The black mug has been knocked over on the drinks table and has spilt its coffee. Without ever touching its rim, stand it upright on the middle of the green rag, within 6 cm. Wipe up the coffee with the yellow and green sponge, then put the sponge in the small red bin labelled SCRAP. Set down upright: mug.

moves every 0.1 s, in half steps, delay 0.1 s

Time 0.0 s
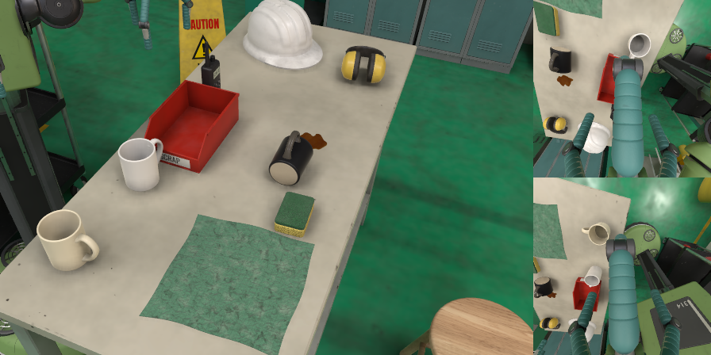C544 R384618407500600500409500460102e315574406 L448619470500600500409500459102e445581537

hold
L506504501500498500500
L516510503500496502500
L536520505498490502500
L558534507495486503500
L580548509495480505500e514532513
L595560513495476505500e509528514
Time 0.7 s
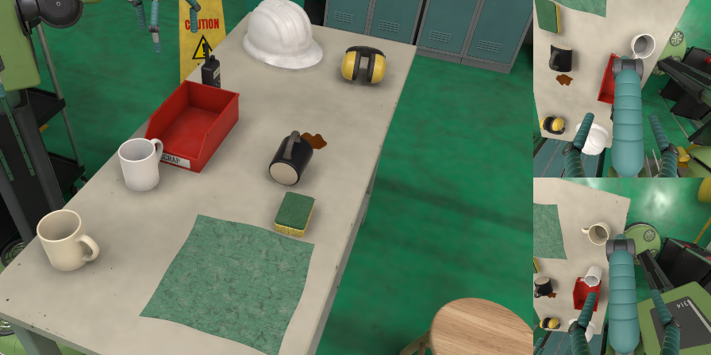C544 R384618407500600500408500460102e315574406 L453622470499600499411499455102e447584538

L603566514495472505500e510528510
L605572516493470505500e515536509
L605576516493470505500
L605578514493470505500
L605580514493470505500
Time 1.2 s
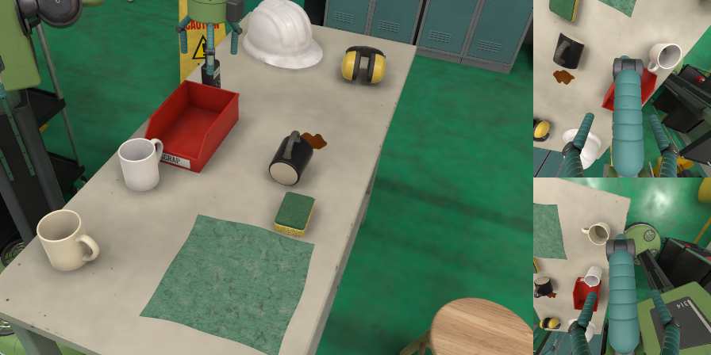C544 R384618407500600500408500460102e315574406 L474636473495600493422492439102e450592540

L603582514493470505500
L601584514493470505500
L599584513493470503500
L599586513493470503500
L597588513493470505500
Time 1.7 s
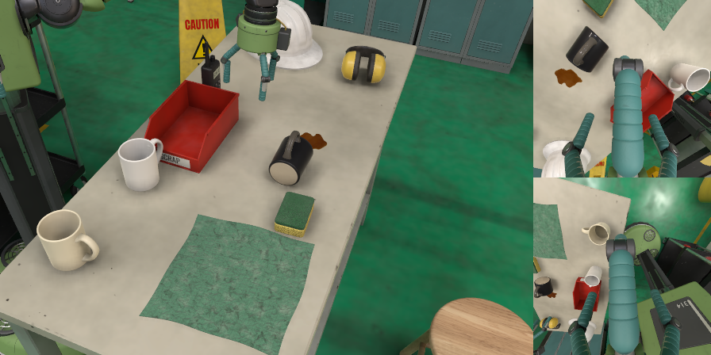C544 R384618407500600500408500460102e315574406 L496654476492599487437485424102e456602537

L594592510493470505500
L590594507493470505500
L578592505495472503500
L563588502495476503500
L543572498496482501500
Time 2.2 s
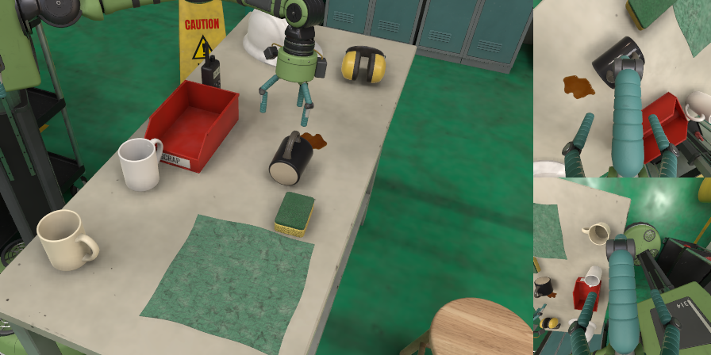C544 R384618407500600500408500460102e315574406 L515673478491598480456478413102e462620528

L525552497498488502500
L513530496
hold
hold
hold
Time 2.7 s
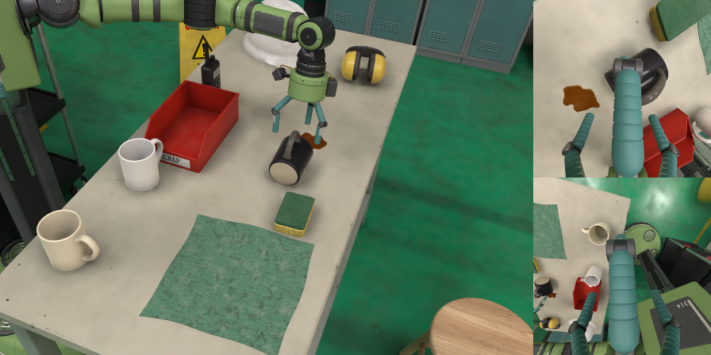C544 R384618407500600500408500460102e315574406 L521684478491597478463476410102e464630522

hold
L498508498
L497516495
L494534491
L492546488
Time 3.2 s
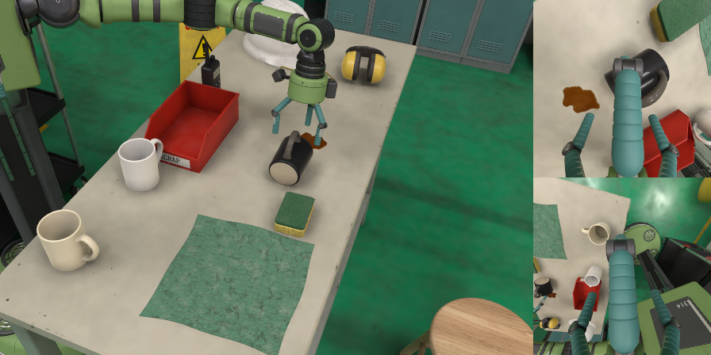C544 R384618407500600500408500460102e315574406 L521685477492597478463476410102e464630522

L491556486
L491556486498500498500
L492550486
L496540491
L497530493
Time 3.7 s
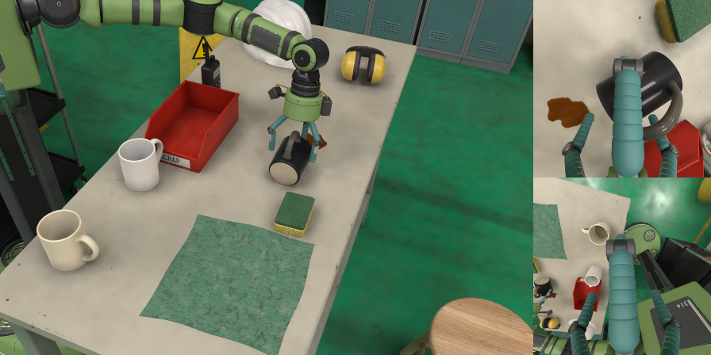C544 R384618407500600500409500460102e315574406 L519695475493597477463476410102e463634523

L499522496
hold
hold
L500500500
L500500500500500500477
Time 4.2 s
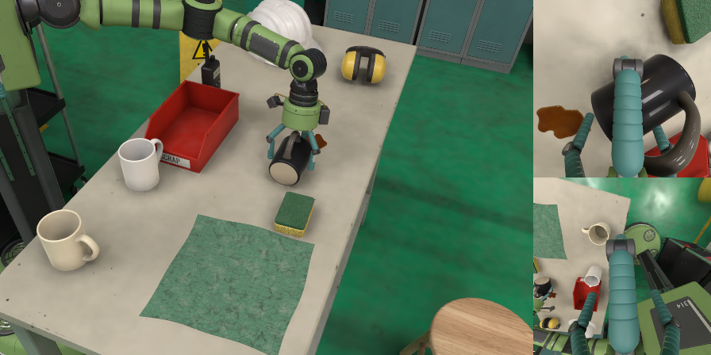C544 R384618407500600500408500460102e315574406 L519700474493597477463476410102e463636522

hold
hold
hold
hold
hold
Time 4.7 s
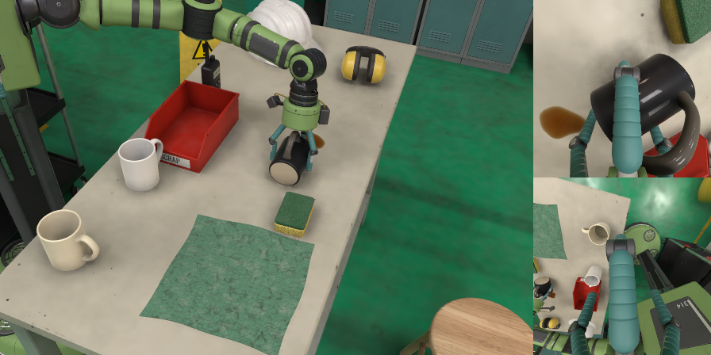C544 R384618407500600500408500460102e315574406 L519700474493597477463476410089e463636522

hold
hold
hold
hold
hold
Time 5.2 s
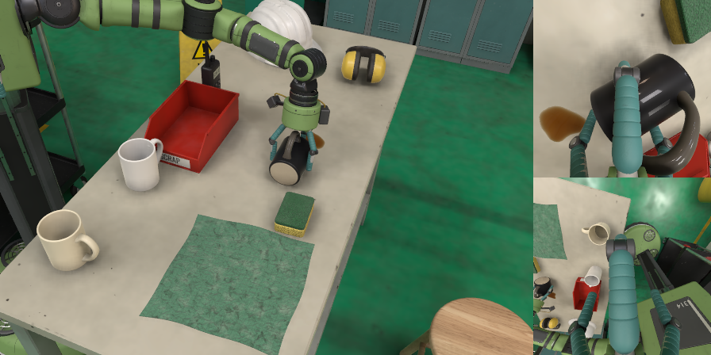C544 R384618407500600500408500460102e315574406 L519700474493597477463476410089e463636522

hold
hold
hold
hold
hold
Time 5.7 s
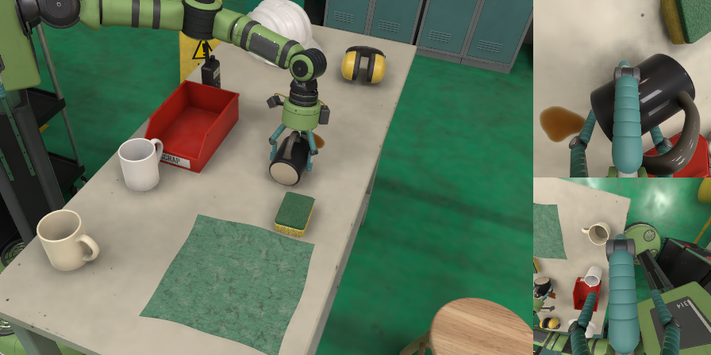C544 R384618407500600500408500460102e315574406 L519700474493597477463476410089e463636522

hold
hold
hold
hold
hold
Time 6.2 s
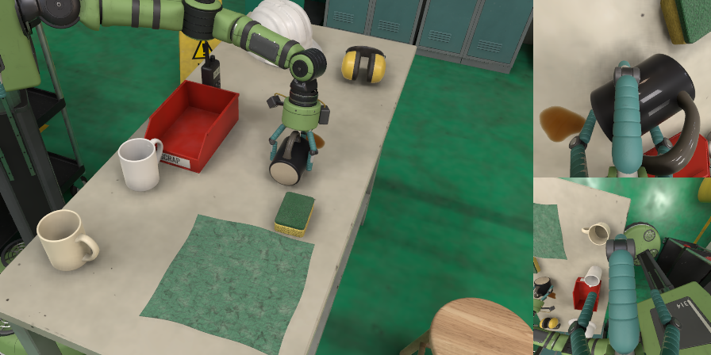C544 R384618407500600500408500460102e315574406 L519700474493597477463476410089e463636522

hold
hold
hold
hold
hold
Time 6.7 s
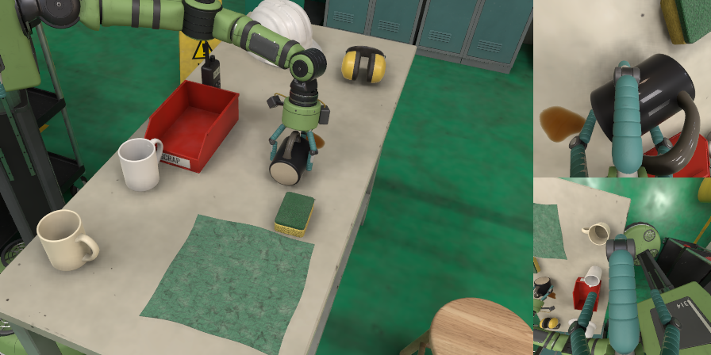C544 R384618407500600500408500460102e315574406 L519700474493597477463476410089e463636522

hold
hold
hold
hold
hold
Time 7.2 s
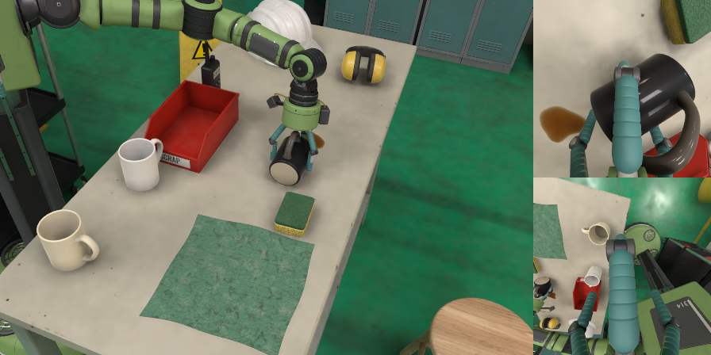C544 R384618407500600500408500460102e315574406 L519700474493597477463476410089e463636522

hold
hold
hold
hold
hold
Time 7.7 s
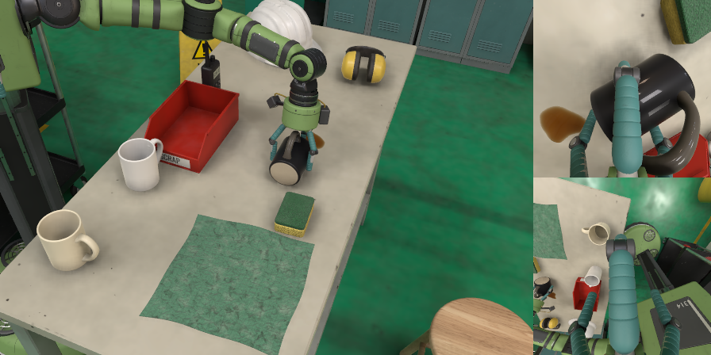C544 R384618407500600500408500460102e315574406 L519700474493597477463476410089e463636522

hold
hold
hold
hold
hold
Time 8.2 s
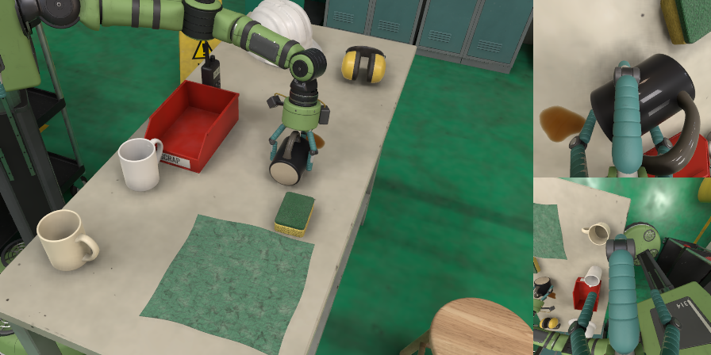C544 R384618407500600500408500460102e315574406 L519700474493597477463476410089e463636522

hold
hold
hold
hold
hold
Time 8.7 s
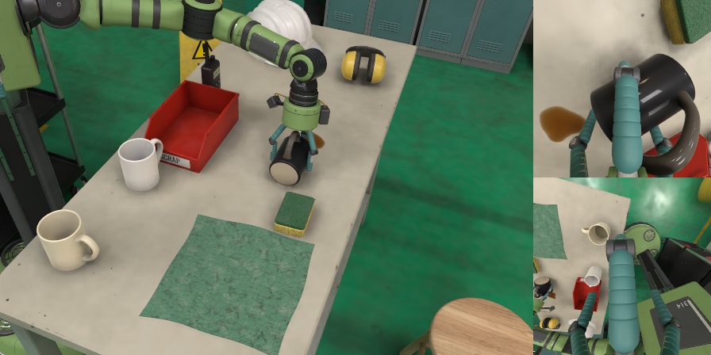C544 R384618407500600500408500460102e315574406 L519700474493597477463476410089e463636522

hold
hold
hold
hold
hold
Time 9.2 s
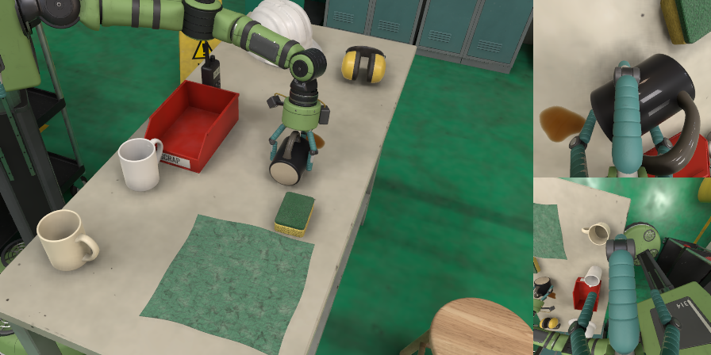C544 R384618407500600500408500460102e315574406 L519700474493597477463476410089e463636522

hold
hold
hold
hold
hold
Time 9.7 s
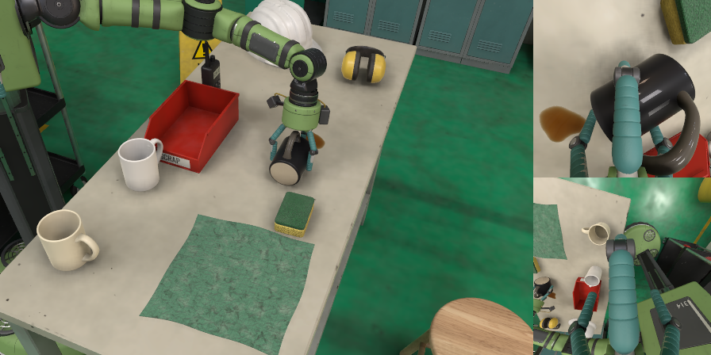C544 R384618407500600500408500460102e315574406 L519700474493597477463476410089e463636522

hold
hold
hold
hold
hold
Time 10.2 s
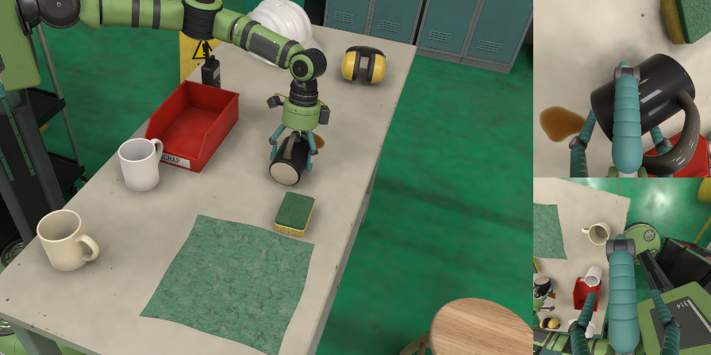C544 R384618407500600500408500460102e315574406 L519700474493597477463476410089e463636522

hold
hold
hold
hold
hold
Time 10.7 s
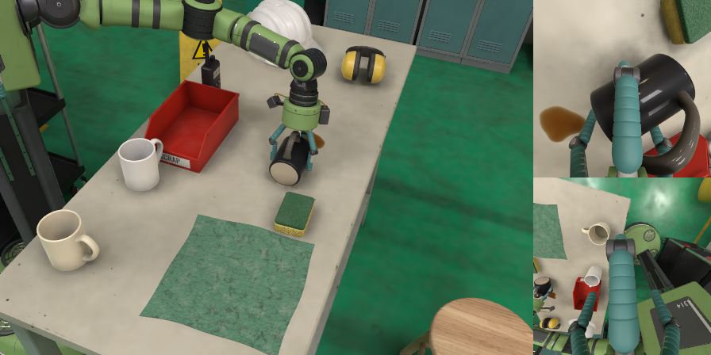C544 R384618407500600500408500460102e315574406 L519700474493597477463476410089e463636522

hold
hold
hold
hold
hold
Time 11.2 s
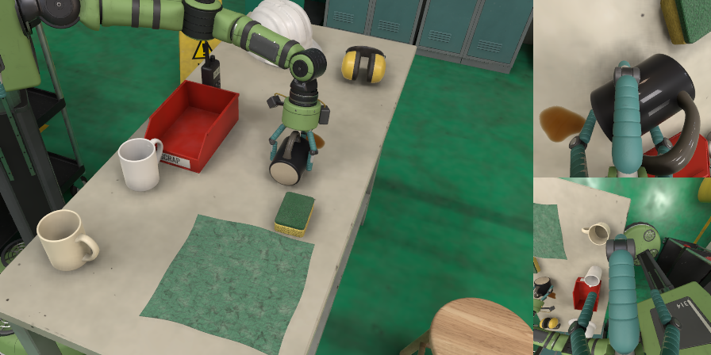C544 R384618407500600500408500460102e315574406 L519700474493597477463476410089e463636522

hold
hold
hold
hold
L500494500
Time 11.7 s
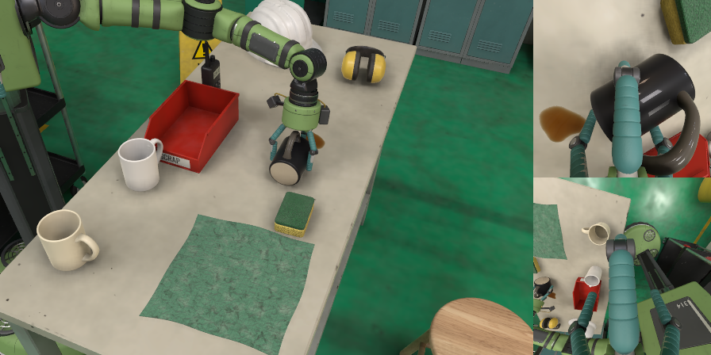C544 R384618407500600500408500460102e315574406 L519700474493597477463476410089e463636522

L500484500
L499470496503502496500
L496454489503506493500
L492446478505512485500
L488444467508518479500
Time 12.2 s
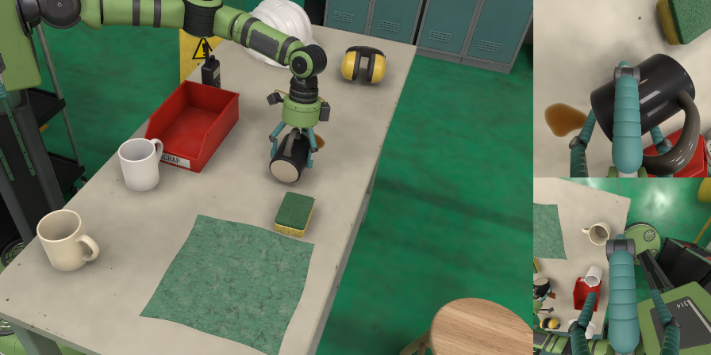C544 R384618407500600500408500460102e315574406 L519696473494598479462478410089e463634523

L484450456512524472500
L482456448512526468500
L479466441513528464500
L478470437513530464500
L477474432513530464500
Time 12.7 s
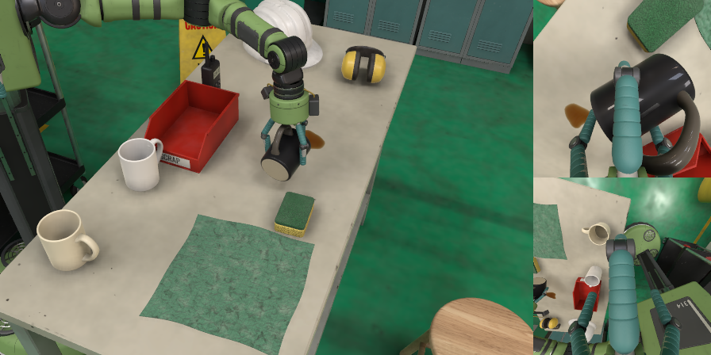C544 R384618407500600500408500460102e315574407 L516686464512598487445496417089e463629525

L477476432513530464500
L477480432513528464500
L477482432515528464500
L477482432515528464500
L477482430515530464500
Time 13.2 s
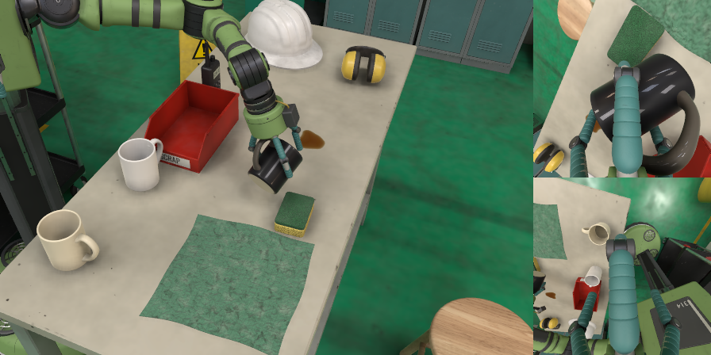C544 R384618407500600500408500460102e315574407 L511682450536593492430521431089e464635519

L475482430513530464500
L475484430513530464500
L473486430513530464500
L475488430515530464500
L473488430515530464500
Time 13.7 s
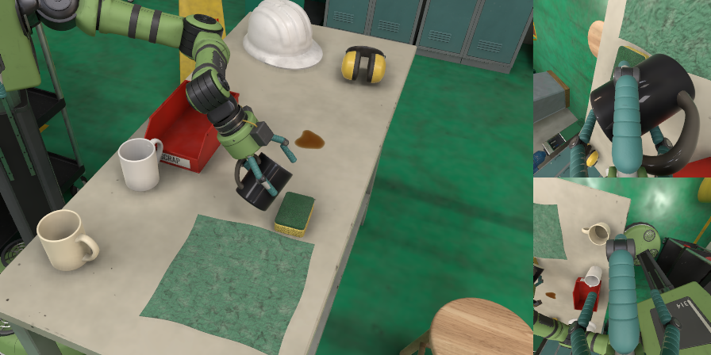C544 R384618407500600500408500460102e315574406 L506679435558581492427548451089e463643509

L473490430515528464500
L473490428513528464500
L473492428513530464500
L473494430515530464500
L473496430515530464500
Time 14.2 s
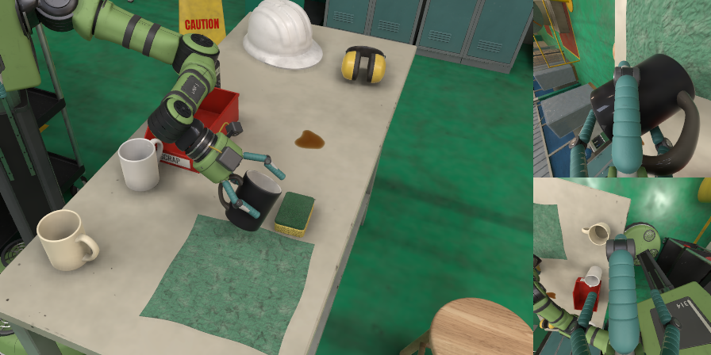C544 R384618407500600500408500460102e315574406 L500677420575564486435571473089e461649498

L473500430515530464500
L473502430515530464500
L473506430515530464500
L472512433515530464500
L475520438513528466500
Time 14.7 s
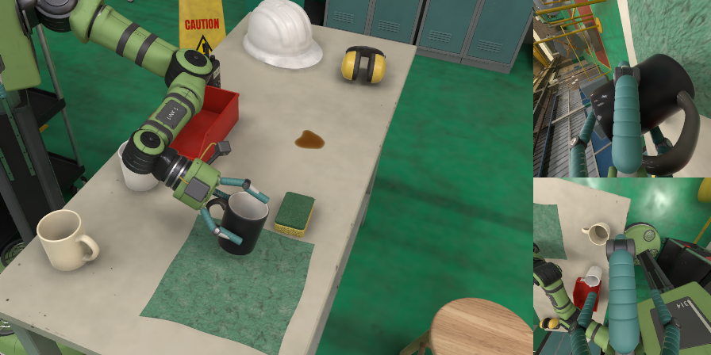C544 R384618407500600500408500460102e315574406 L495677405586544474453588495089e458654488

L478528447512526468500
L483534460509520473500
L487536473508516481500
L491530484504510489500
L495522493
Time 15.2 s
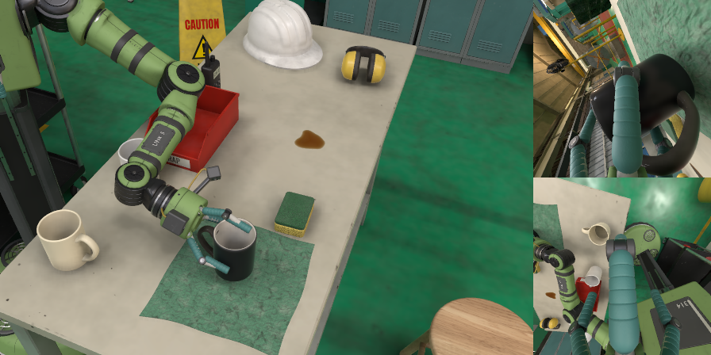C544 R384618407500600500409500460102e315574406 L490684394588527462474596509089e454658484

hold
hold
hold
hold
hold
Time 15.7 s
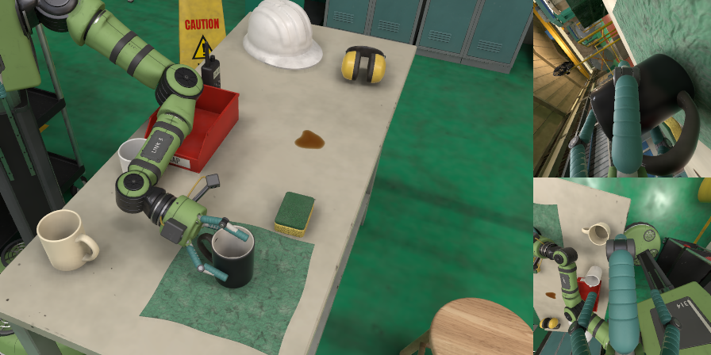C544 R384618407500600500408500460102e315574406 L490687393588526460477597511089e453659483

hold
hold
hold
hold
hold
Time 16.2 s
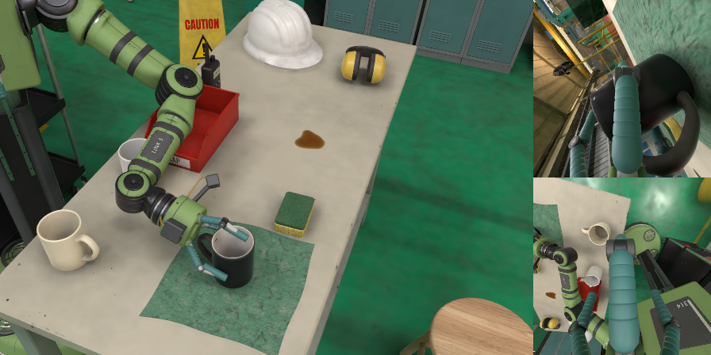C544 R384618407500600500408500460102e315574406 L490687393588526460476597511089e453659483

hold
hold
hold
hold
hold
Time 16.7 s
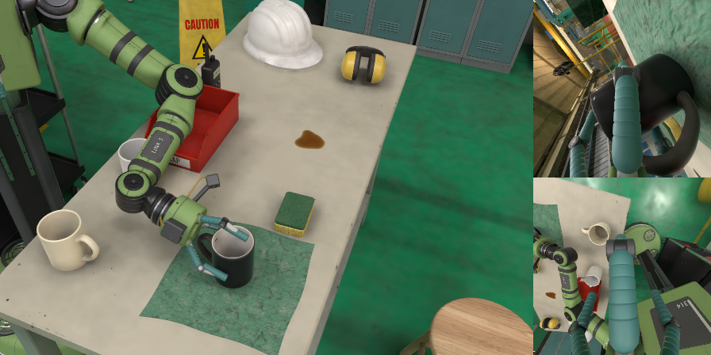C544 R384618407500600500408500460102e315574406 L490686393588526460476597511089e453659483

hold
hold
hold
hold
hold
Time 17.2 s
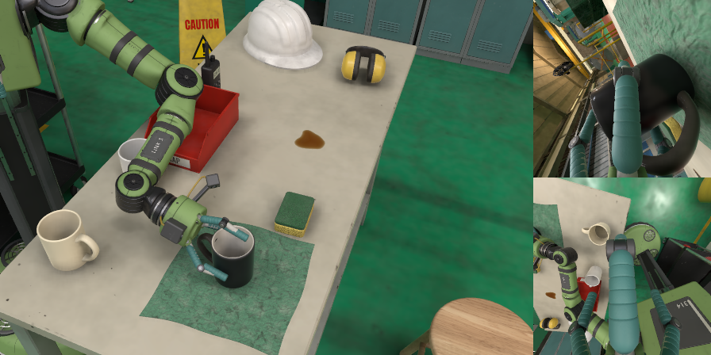C544 R384618407500600500408500460102e315574406 L490686393588526460476597511089e453659483

hold
hold
hold
hold
hold
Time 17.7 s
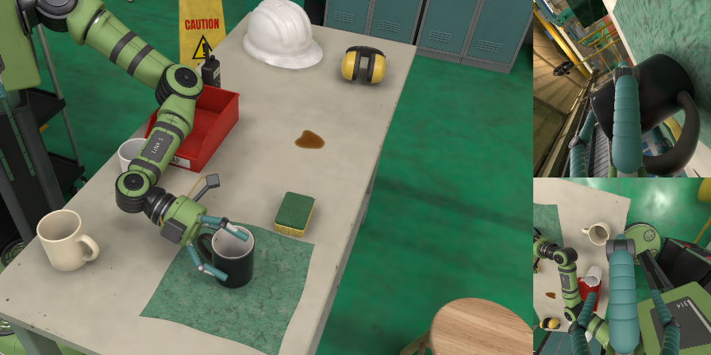C544 R384618407500600500408500460102e315574406 L490686393588526460476597511089e453659483

hold
hold
hold
hold
hold
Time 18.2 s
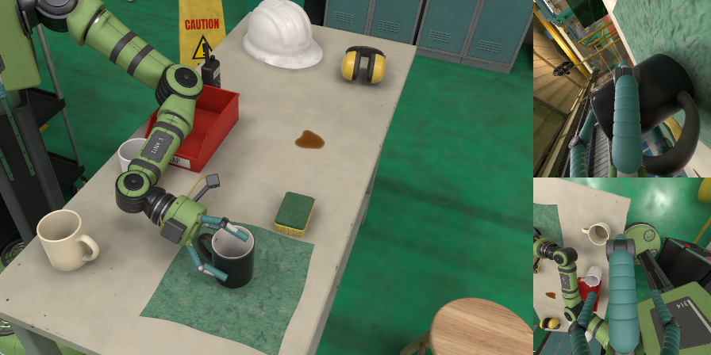C544 R384618407500600500408500460102e315574406 L490686393588526460476597511089e453659483

hold
hold
hold
L498500502
L495504503497500495500
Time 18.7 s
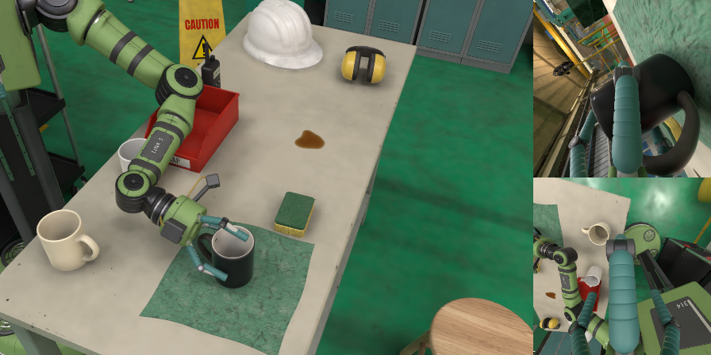C544 R384618407500600500408500460102e315574406 L490686393588526460476597511089e453659483

L493506505494500491500
L493508505492500488500
L493508505492500488500
L495508505494500491500
L495512503497500495500
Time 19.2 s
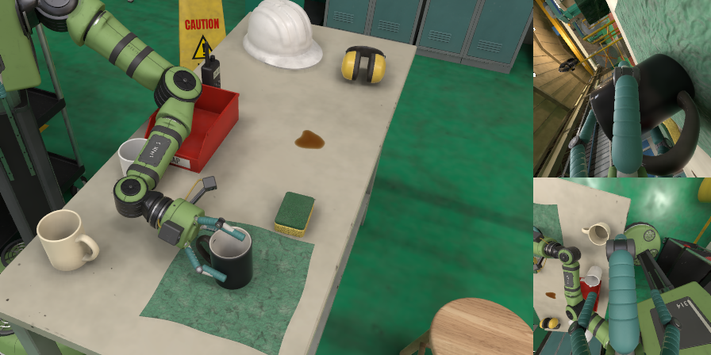C544 R384618407500600500408500460102e315574406 L489688394589519460482598507089e452661484

L498516502
L502502500
hold
L502502500
hold
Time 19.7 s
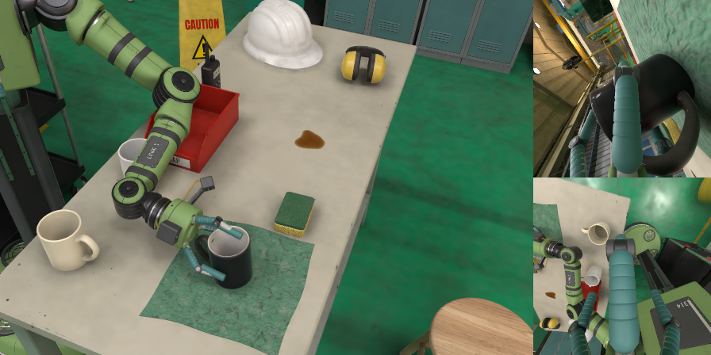C544 R384618408500600500408500460102e315574406 L488688394590517459484599505089e452662484

hold
hold
L500500500500500500513
hold
hold
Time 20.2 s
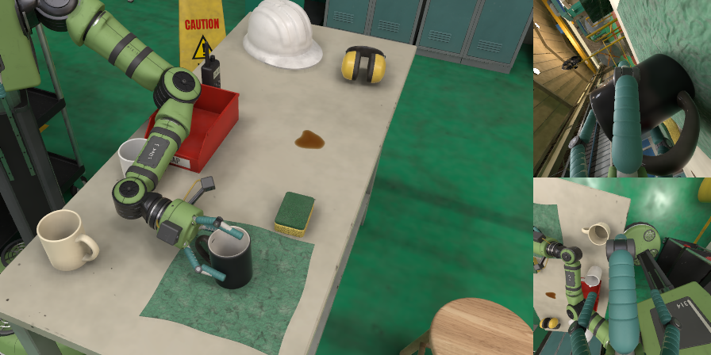C544 R384618407500600500408500460102e315574406 L489688394590517459484599505089e452662484

hold
hold
hold
hold
hold
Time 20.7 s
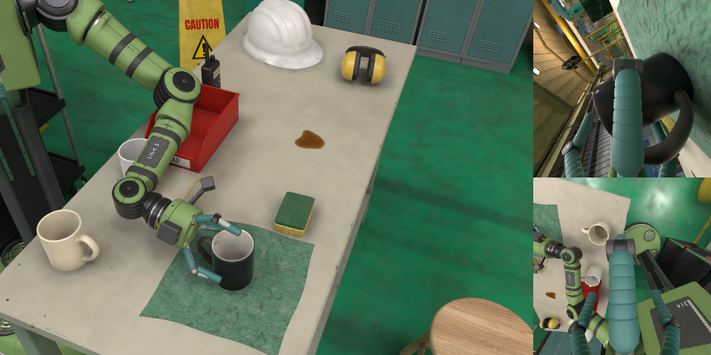C544 R384618407500600500408500460102e315574406 L488688394590517459484599505102e452662484

hold
hold
hold
L493500503
L484498507
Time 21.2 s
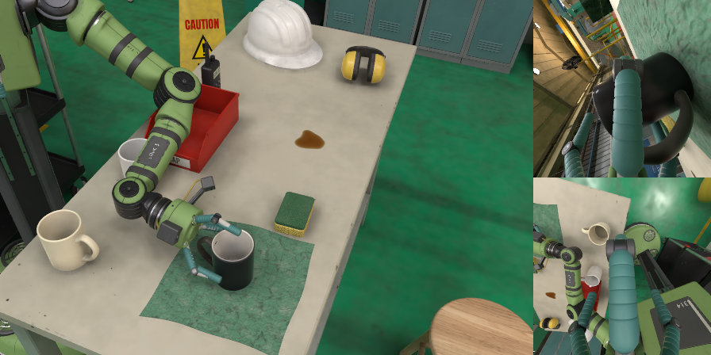C544 R384618407500600500408500460102e315574406 L489688394590517459484599505102e452662484

L471496513
L460492519
L450486525502502500500
L446478526504504501500
L455466524509510504500
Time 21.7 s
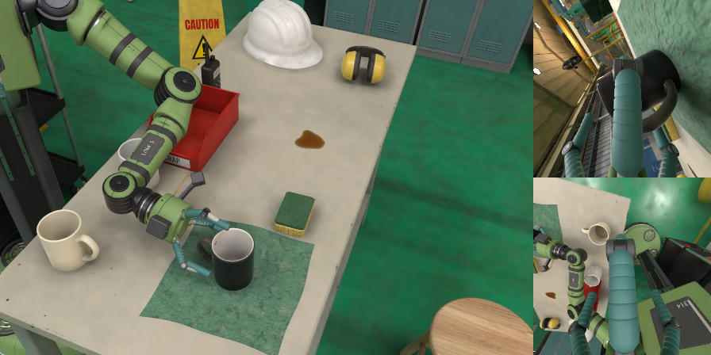C544 R384618407500600500408500460102e315574406 L482686397590517459484599506102e452663486

L468454520515514507500
L488438518520522510500
L503426517524528513500
L517422520528532514500
L524426523529532516500
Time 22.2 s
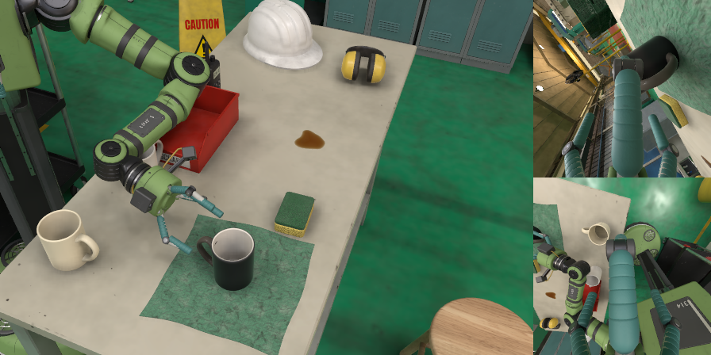C544 R384618407500600500408500460102e315574406 L476676401583527451480596519102e458656493

L535434529530532514500
L544444535529532516500
L553458541529534516500
L560470546531534516500
L566484550529534516500
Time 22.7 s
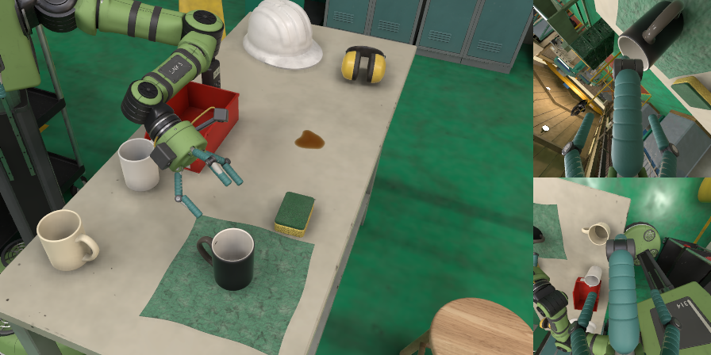C544 R384618407500600500408500460102e315574406 L484663408566547441478587545102e465637509

L568494550529532516500
L570506548529532516500
L568516548529534516500
L568528546529534516500
L566536546530534514500
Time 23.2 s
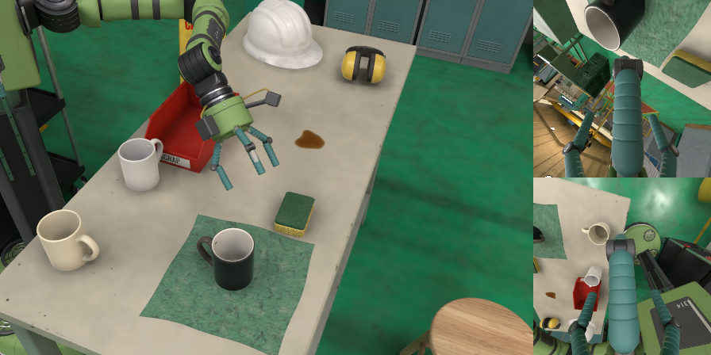C544 R384618407500600500408500460102e315574406 L498662418545567441483572568102e464626521

L561544541530534514500
L556552537530534514500
L548562534530534514500
L543568529530534514500
L534570523528530514500
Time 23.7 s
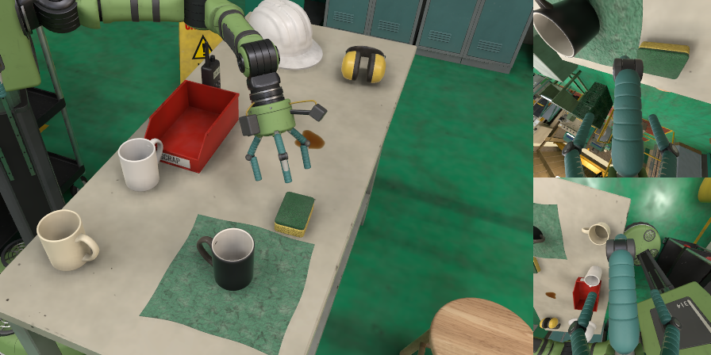C544 R384618407500600500408500460102e315574406 L512671427523583449494554584102e465628517

L526566515526526511500
L514552511521520508500
L509536506513514505500
L505520505507508503500
hold
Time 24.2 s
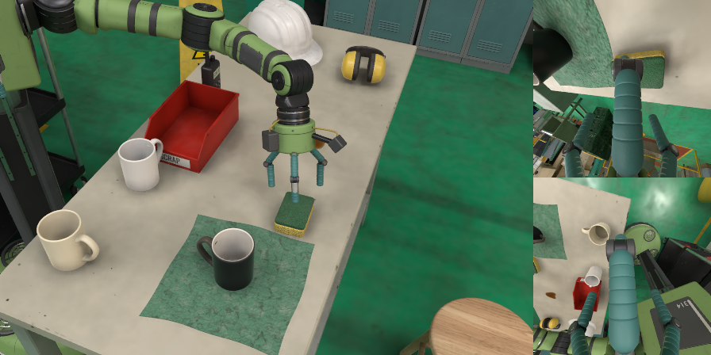C544 R384618407500600500408500460102e315574406 L517684430507592461507539592102e465634504

hold
L500500500
hold
hold
L500510500
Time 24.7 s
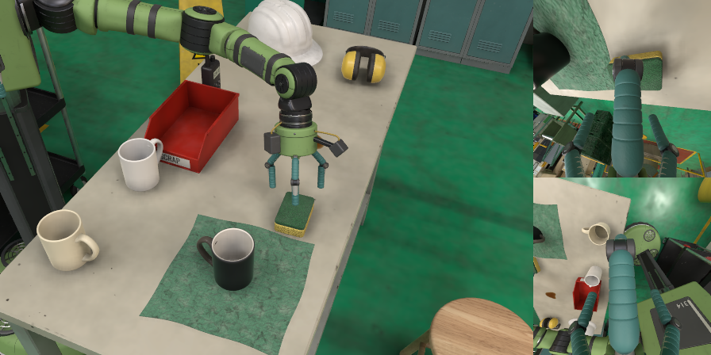C544 R384618407500600500408500460102e315574406 L517685430506592462508537592102e465634502

L500524498e500498498
L501544496e497510495
L502556492e496514489
L500562492
L502558492
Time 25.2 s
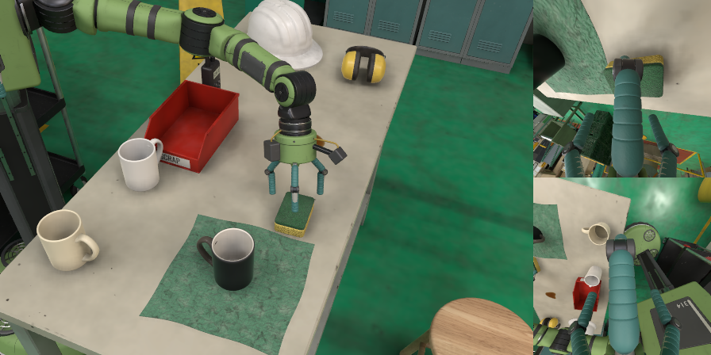C544 R384618407500600500408500460102e315574406 L517691430506592462508537592102e465635501

L501544494
L500530498
L500514498
hold
L500502500
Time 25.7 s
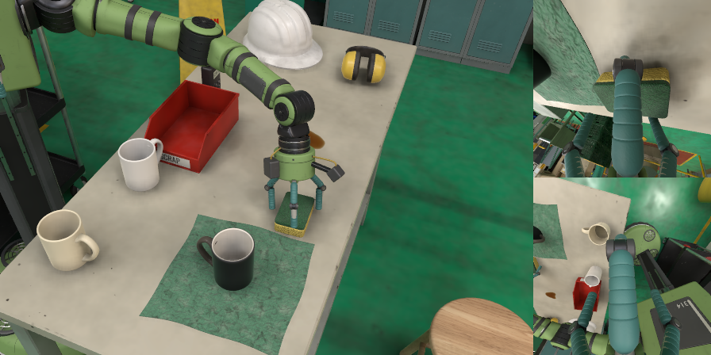C544 R384618407500600500409500460102e315574406 L518700429506592462508537592102e464639499

L500500500500500500460
L500500500500500500460
L500500500500500500460
L500500500500500500460
L500500500500500500474
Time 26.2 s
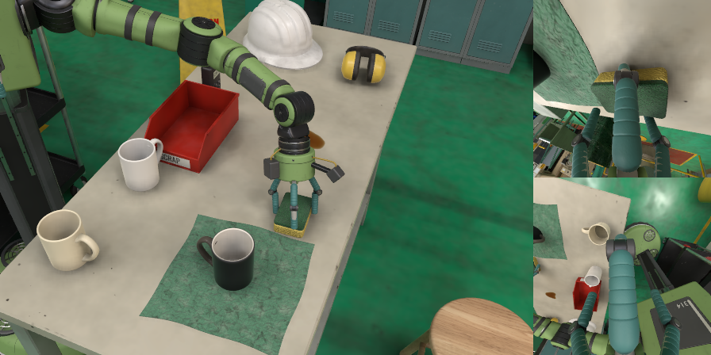C544 R384618407500600500408500460102e315574406 L518700429506592462508537592071e464639499

hold
hold
hold
L500504498500500500497
hold
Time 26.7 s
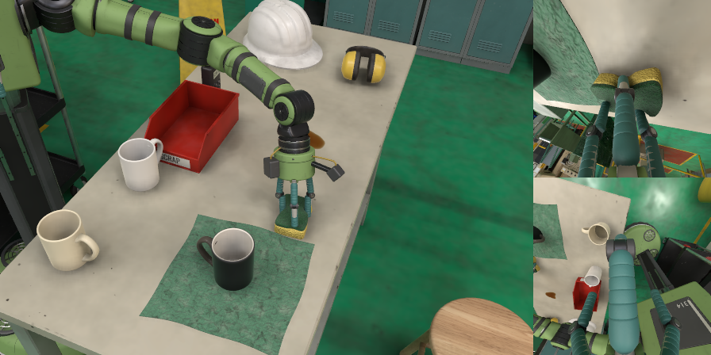C544 R384618407500600500408500460102e315574406 L518699429506592462508538592047e464639499

hold
hold
hold
hold
hold
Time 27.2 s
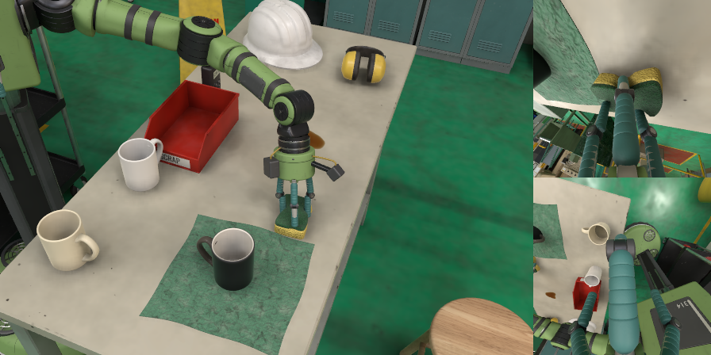C544 R384618407500600500408500460102e315574406 L518699429506592462508538592046e464639499

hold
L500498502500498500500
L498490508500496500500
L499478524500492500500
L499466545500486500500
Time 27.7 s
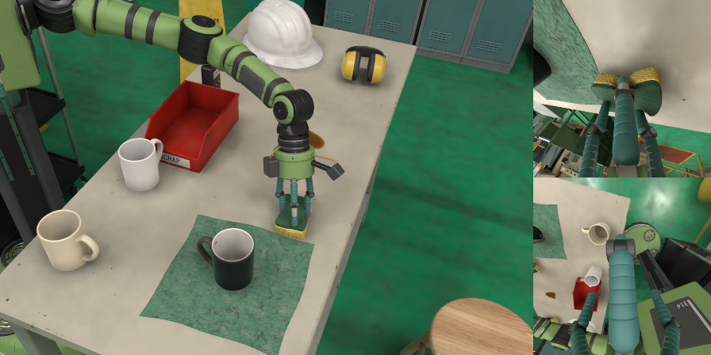C544 R384618407500600500408500460102e315574406 L518699429507592462507538592045e464638500

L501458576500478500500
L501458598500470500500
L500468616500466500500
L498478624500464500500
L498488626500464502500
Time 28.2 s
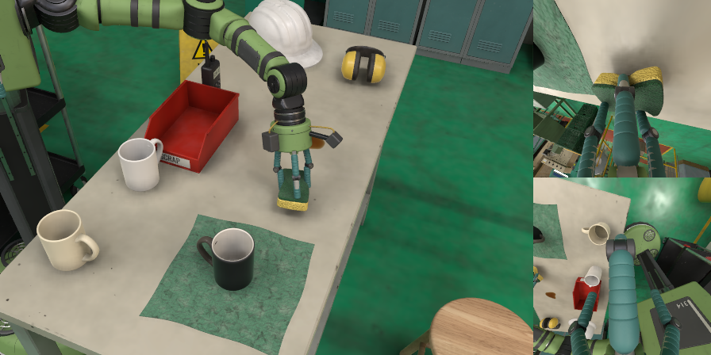C544 R384618407500600500408500460102e315574406 L518691445513592464492538592051e465630518

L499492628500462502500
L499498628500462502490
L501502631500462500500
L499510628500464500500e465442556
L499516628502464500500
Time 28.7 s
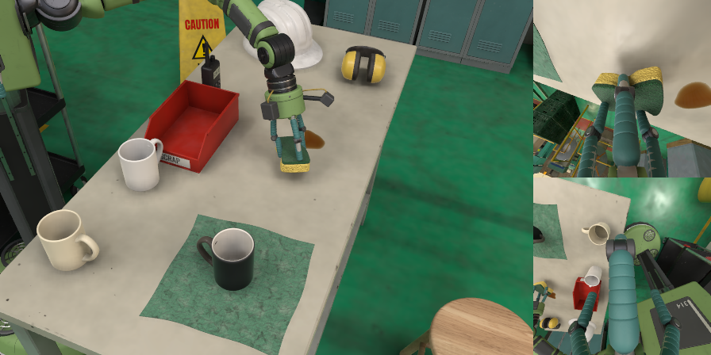C544 R384618407500600500408500460102e315574406 L518690472523592468467538586050e458614537

L500520616502466502500
L500522602500470500500
L501520576500478500500
L500516551500484500500
L501508527
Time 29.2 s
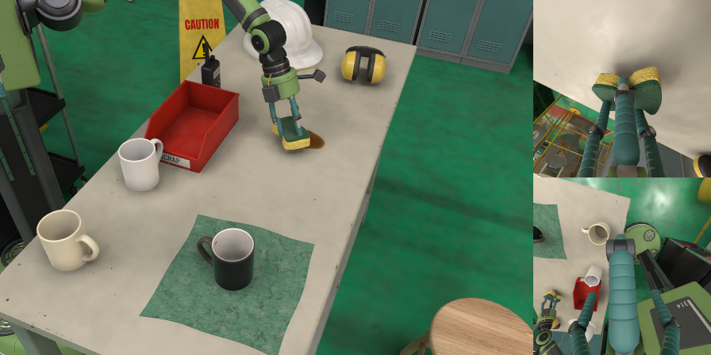C544 R384618407500600500408500460102e315574406 L518694496529592474447538576043e452606545

hold
hold
L500500500
hold
hold
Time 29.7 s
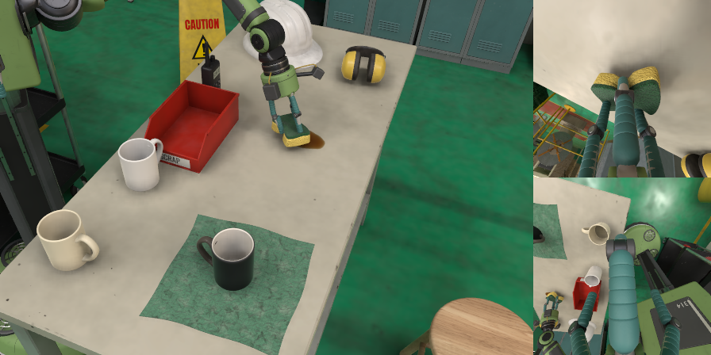C544 R384618407500600500409500460102e315574406 L518695499530592476444538574043e451605546

L498508500
L500514500
L506524503
L515530507
L532526512
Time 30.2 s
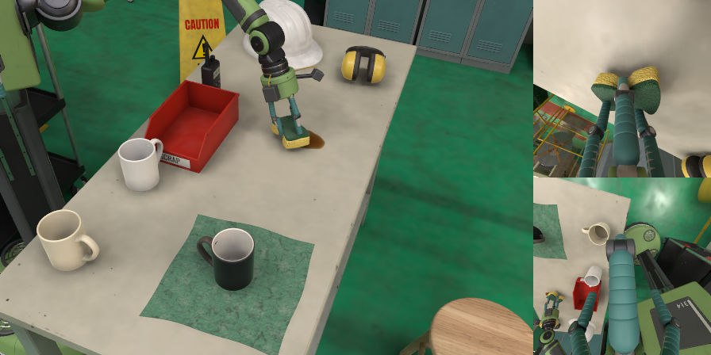C544 R384618407500600500408500460102e315574406 L518697499530592476445538574043e452606545

L547518519
L562510528
L571508532
L575508535
L573506531
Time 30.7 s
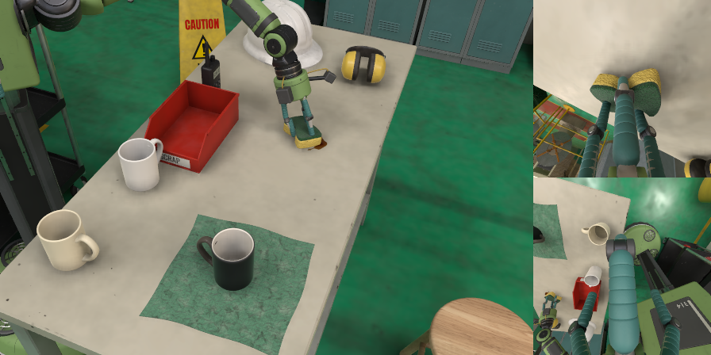C544 R384618407500600500408500460102e315574406 L527699503530592475445538574043e455613542

L568506515
L560506495
L547506470
L532506451
L507506442
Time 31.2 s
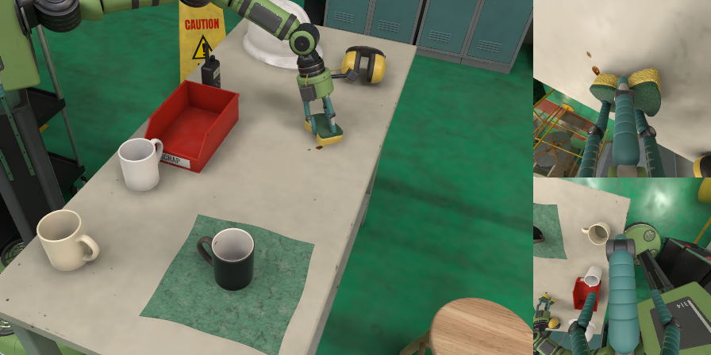C544 R384618407500600500408500460102e315574406 L541700505530592475445538574043e460622533

L484506444
L459504451
L439504457
L428506461
L424506463
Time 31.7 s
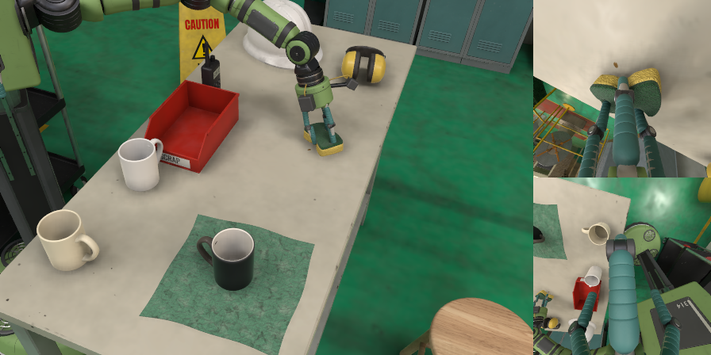C544 R384618407500600500408500460102e315574406 L537700495531592476445538574043e460621534

L425506465
L429506468
L442506474
L457506479
L474506489
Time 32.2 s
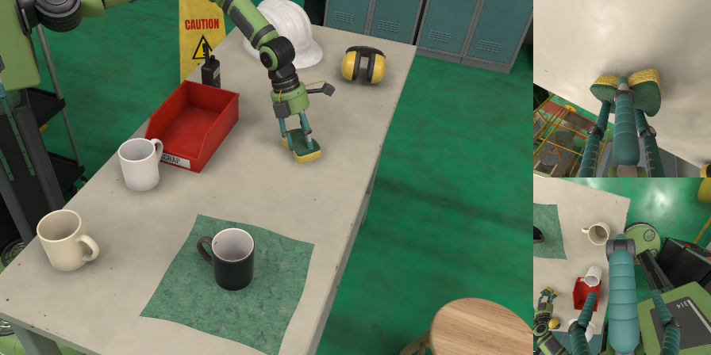C544 R384618407500600500408500460102e315574406 L523700489531592476445538574043e457615540

L485506493
hold
hold
hold
L494496499502502502500
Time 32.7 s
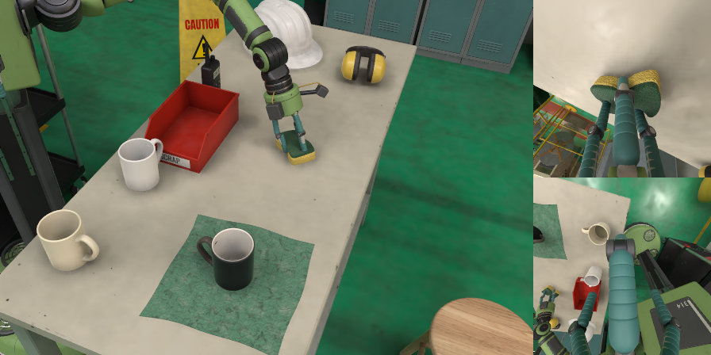C544 R384618407500600500409500460102e315574406 L520700487531592476445538574043e456614541

L492486498502504502500
L484462499500512502500
L478438500500520502500
L463414503500530500500
L446402504500536500500
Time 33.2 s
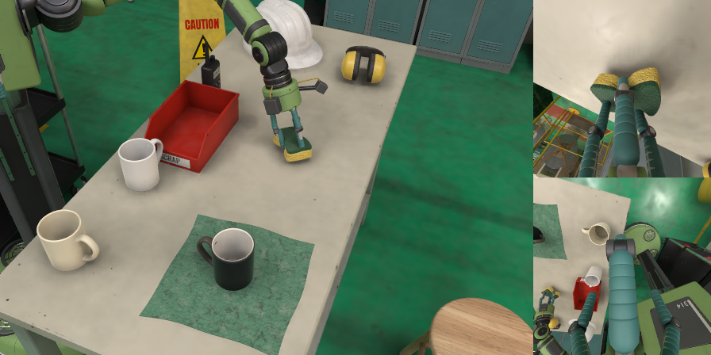C544 R384618407500600500408500460102e315574406 L518695487529592474449537577043e454611543

L427400506500542500500
L415406506500544502500
L401420507500546502500
L393432507500546502500
L382446510500546500500
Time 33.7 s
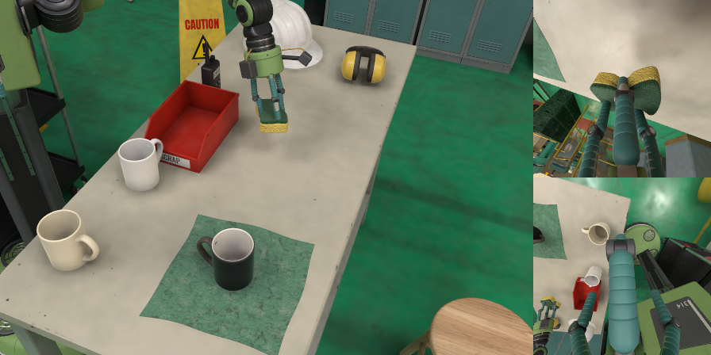C544 R384618407500600500408500460102e315574406 L503675488520592467473537589043e444602554

L378458509500546500500
L374474510500546502500
L372490510500546502500
L374510510500544502500
L380530511500544502500
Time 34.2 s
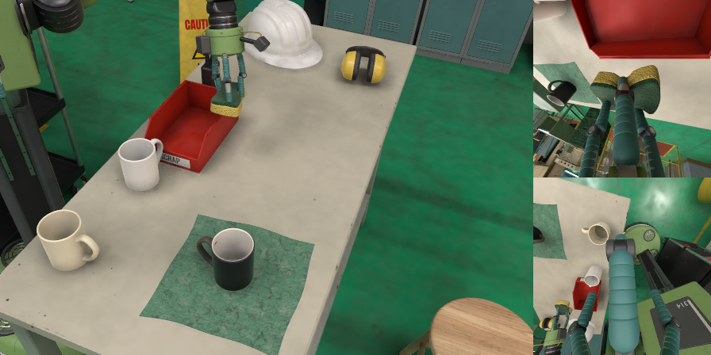C544 R384618407500600500408500460102e315574406 L478666491509592462504537593043e429598564

L395552508500542502500
L413570507502540502500
L438582504502534502500
L461588503500526502500
L479586502500516500500
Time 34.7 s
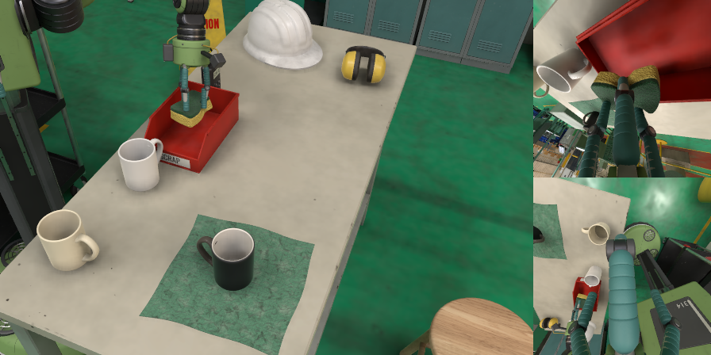C544 R384618407500600500408500460102e315574406 L457677493497592462531537587043e422601569

L489580502
L496570501
L498560502e527520489
L500544500
L500530500
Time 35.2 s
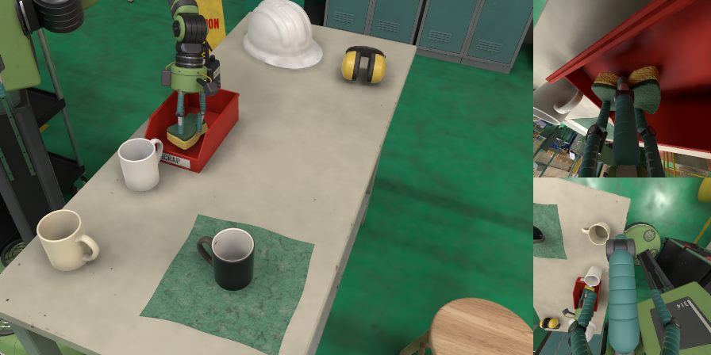C544 R384618407500600500408500460102e315574406 L454694493494592462538537585043e429605567

L500516500
hold
hold
hold
L500502500500500500539
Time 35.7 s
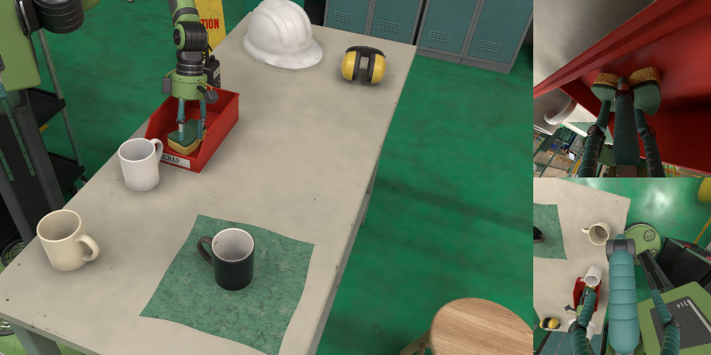C544 R384618407500600500408500460102e315574406 L454697493494592462537537585043e430606566

hold
hold
hold
hold
hold
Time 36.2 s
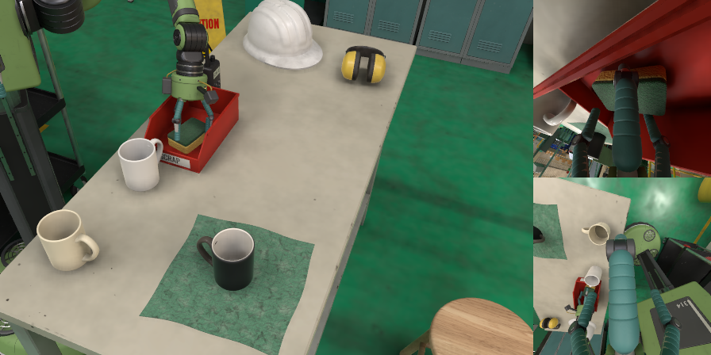C544 R384618407500600500408500460102e315574407 L454698493494592462537537585082e430606566

L502498500
L502490500504500501500
L502480502508500500500
L500462502515500499497
L500444502521500496500
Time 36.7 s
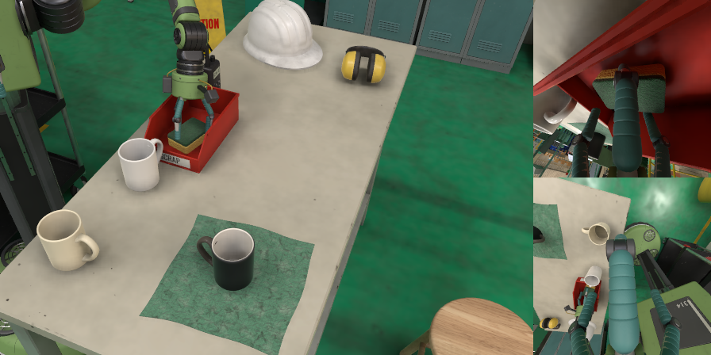C544 R384618407500600500408500460102e315574407 L454696493494593464537536586082e430606566

L500420502527500495500
L499404504529500496508
L499390504531500496500
L499384504531500496517e507474487
L500388502527500495500
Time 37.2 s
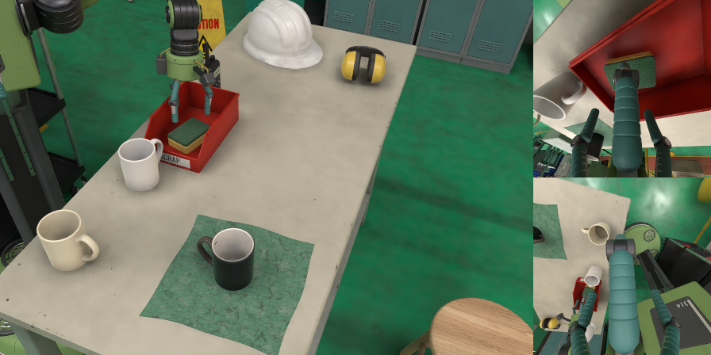C544 R384618407500600500408500460102e315574407 L454680494497598482538518591087e430598564

L500400502525500497506
L500424502519500498500
L500446500513500498500
L500472500
L500488500
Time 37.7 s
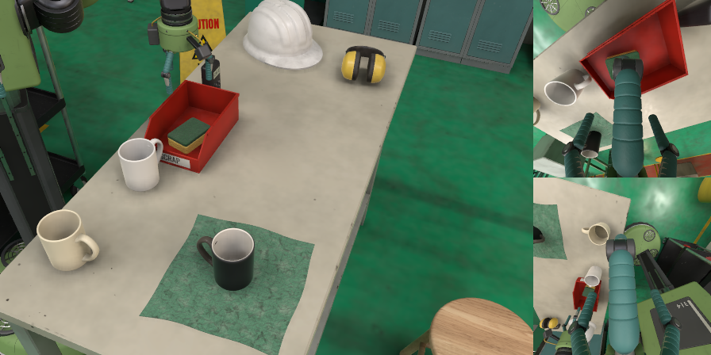C544 R384618407500600500408500460102e315574406 L454660494501600499538501592102e432594561

hold
hold
hold
hold
hold
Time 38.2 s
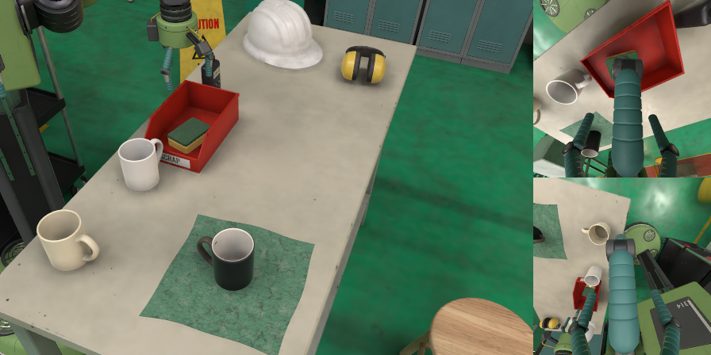C544 R384618407500600500408500460102e315574406 L454658494501600500538500592102e432594561

hold
hold
hold
hold
hold
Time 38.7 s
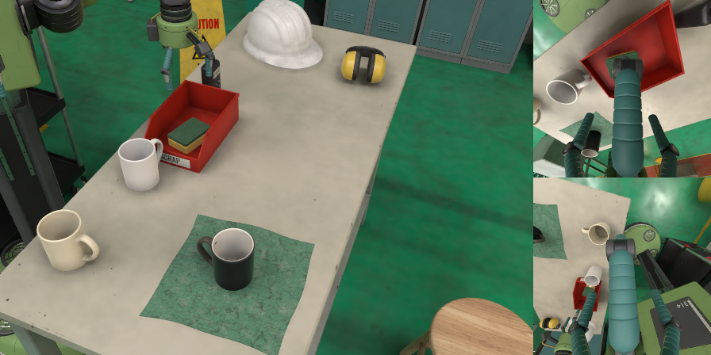C544 R384618407500600500408500460102e315574406 L454658494501600499538500592102e432594561

hold
hold
hold
hold
hold
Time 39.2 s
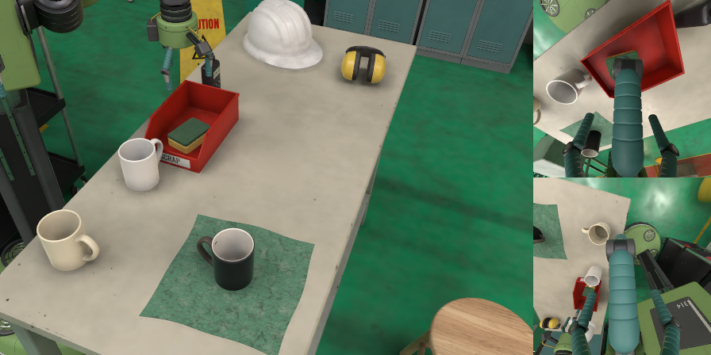C544 R384618407500600500408500460102e315574406 L454658494501600499538500592102e432594561

done
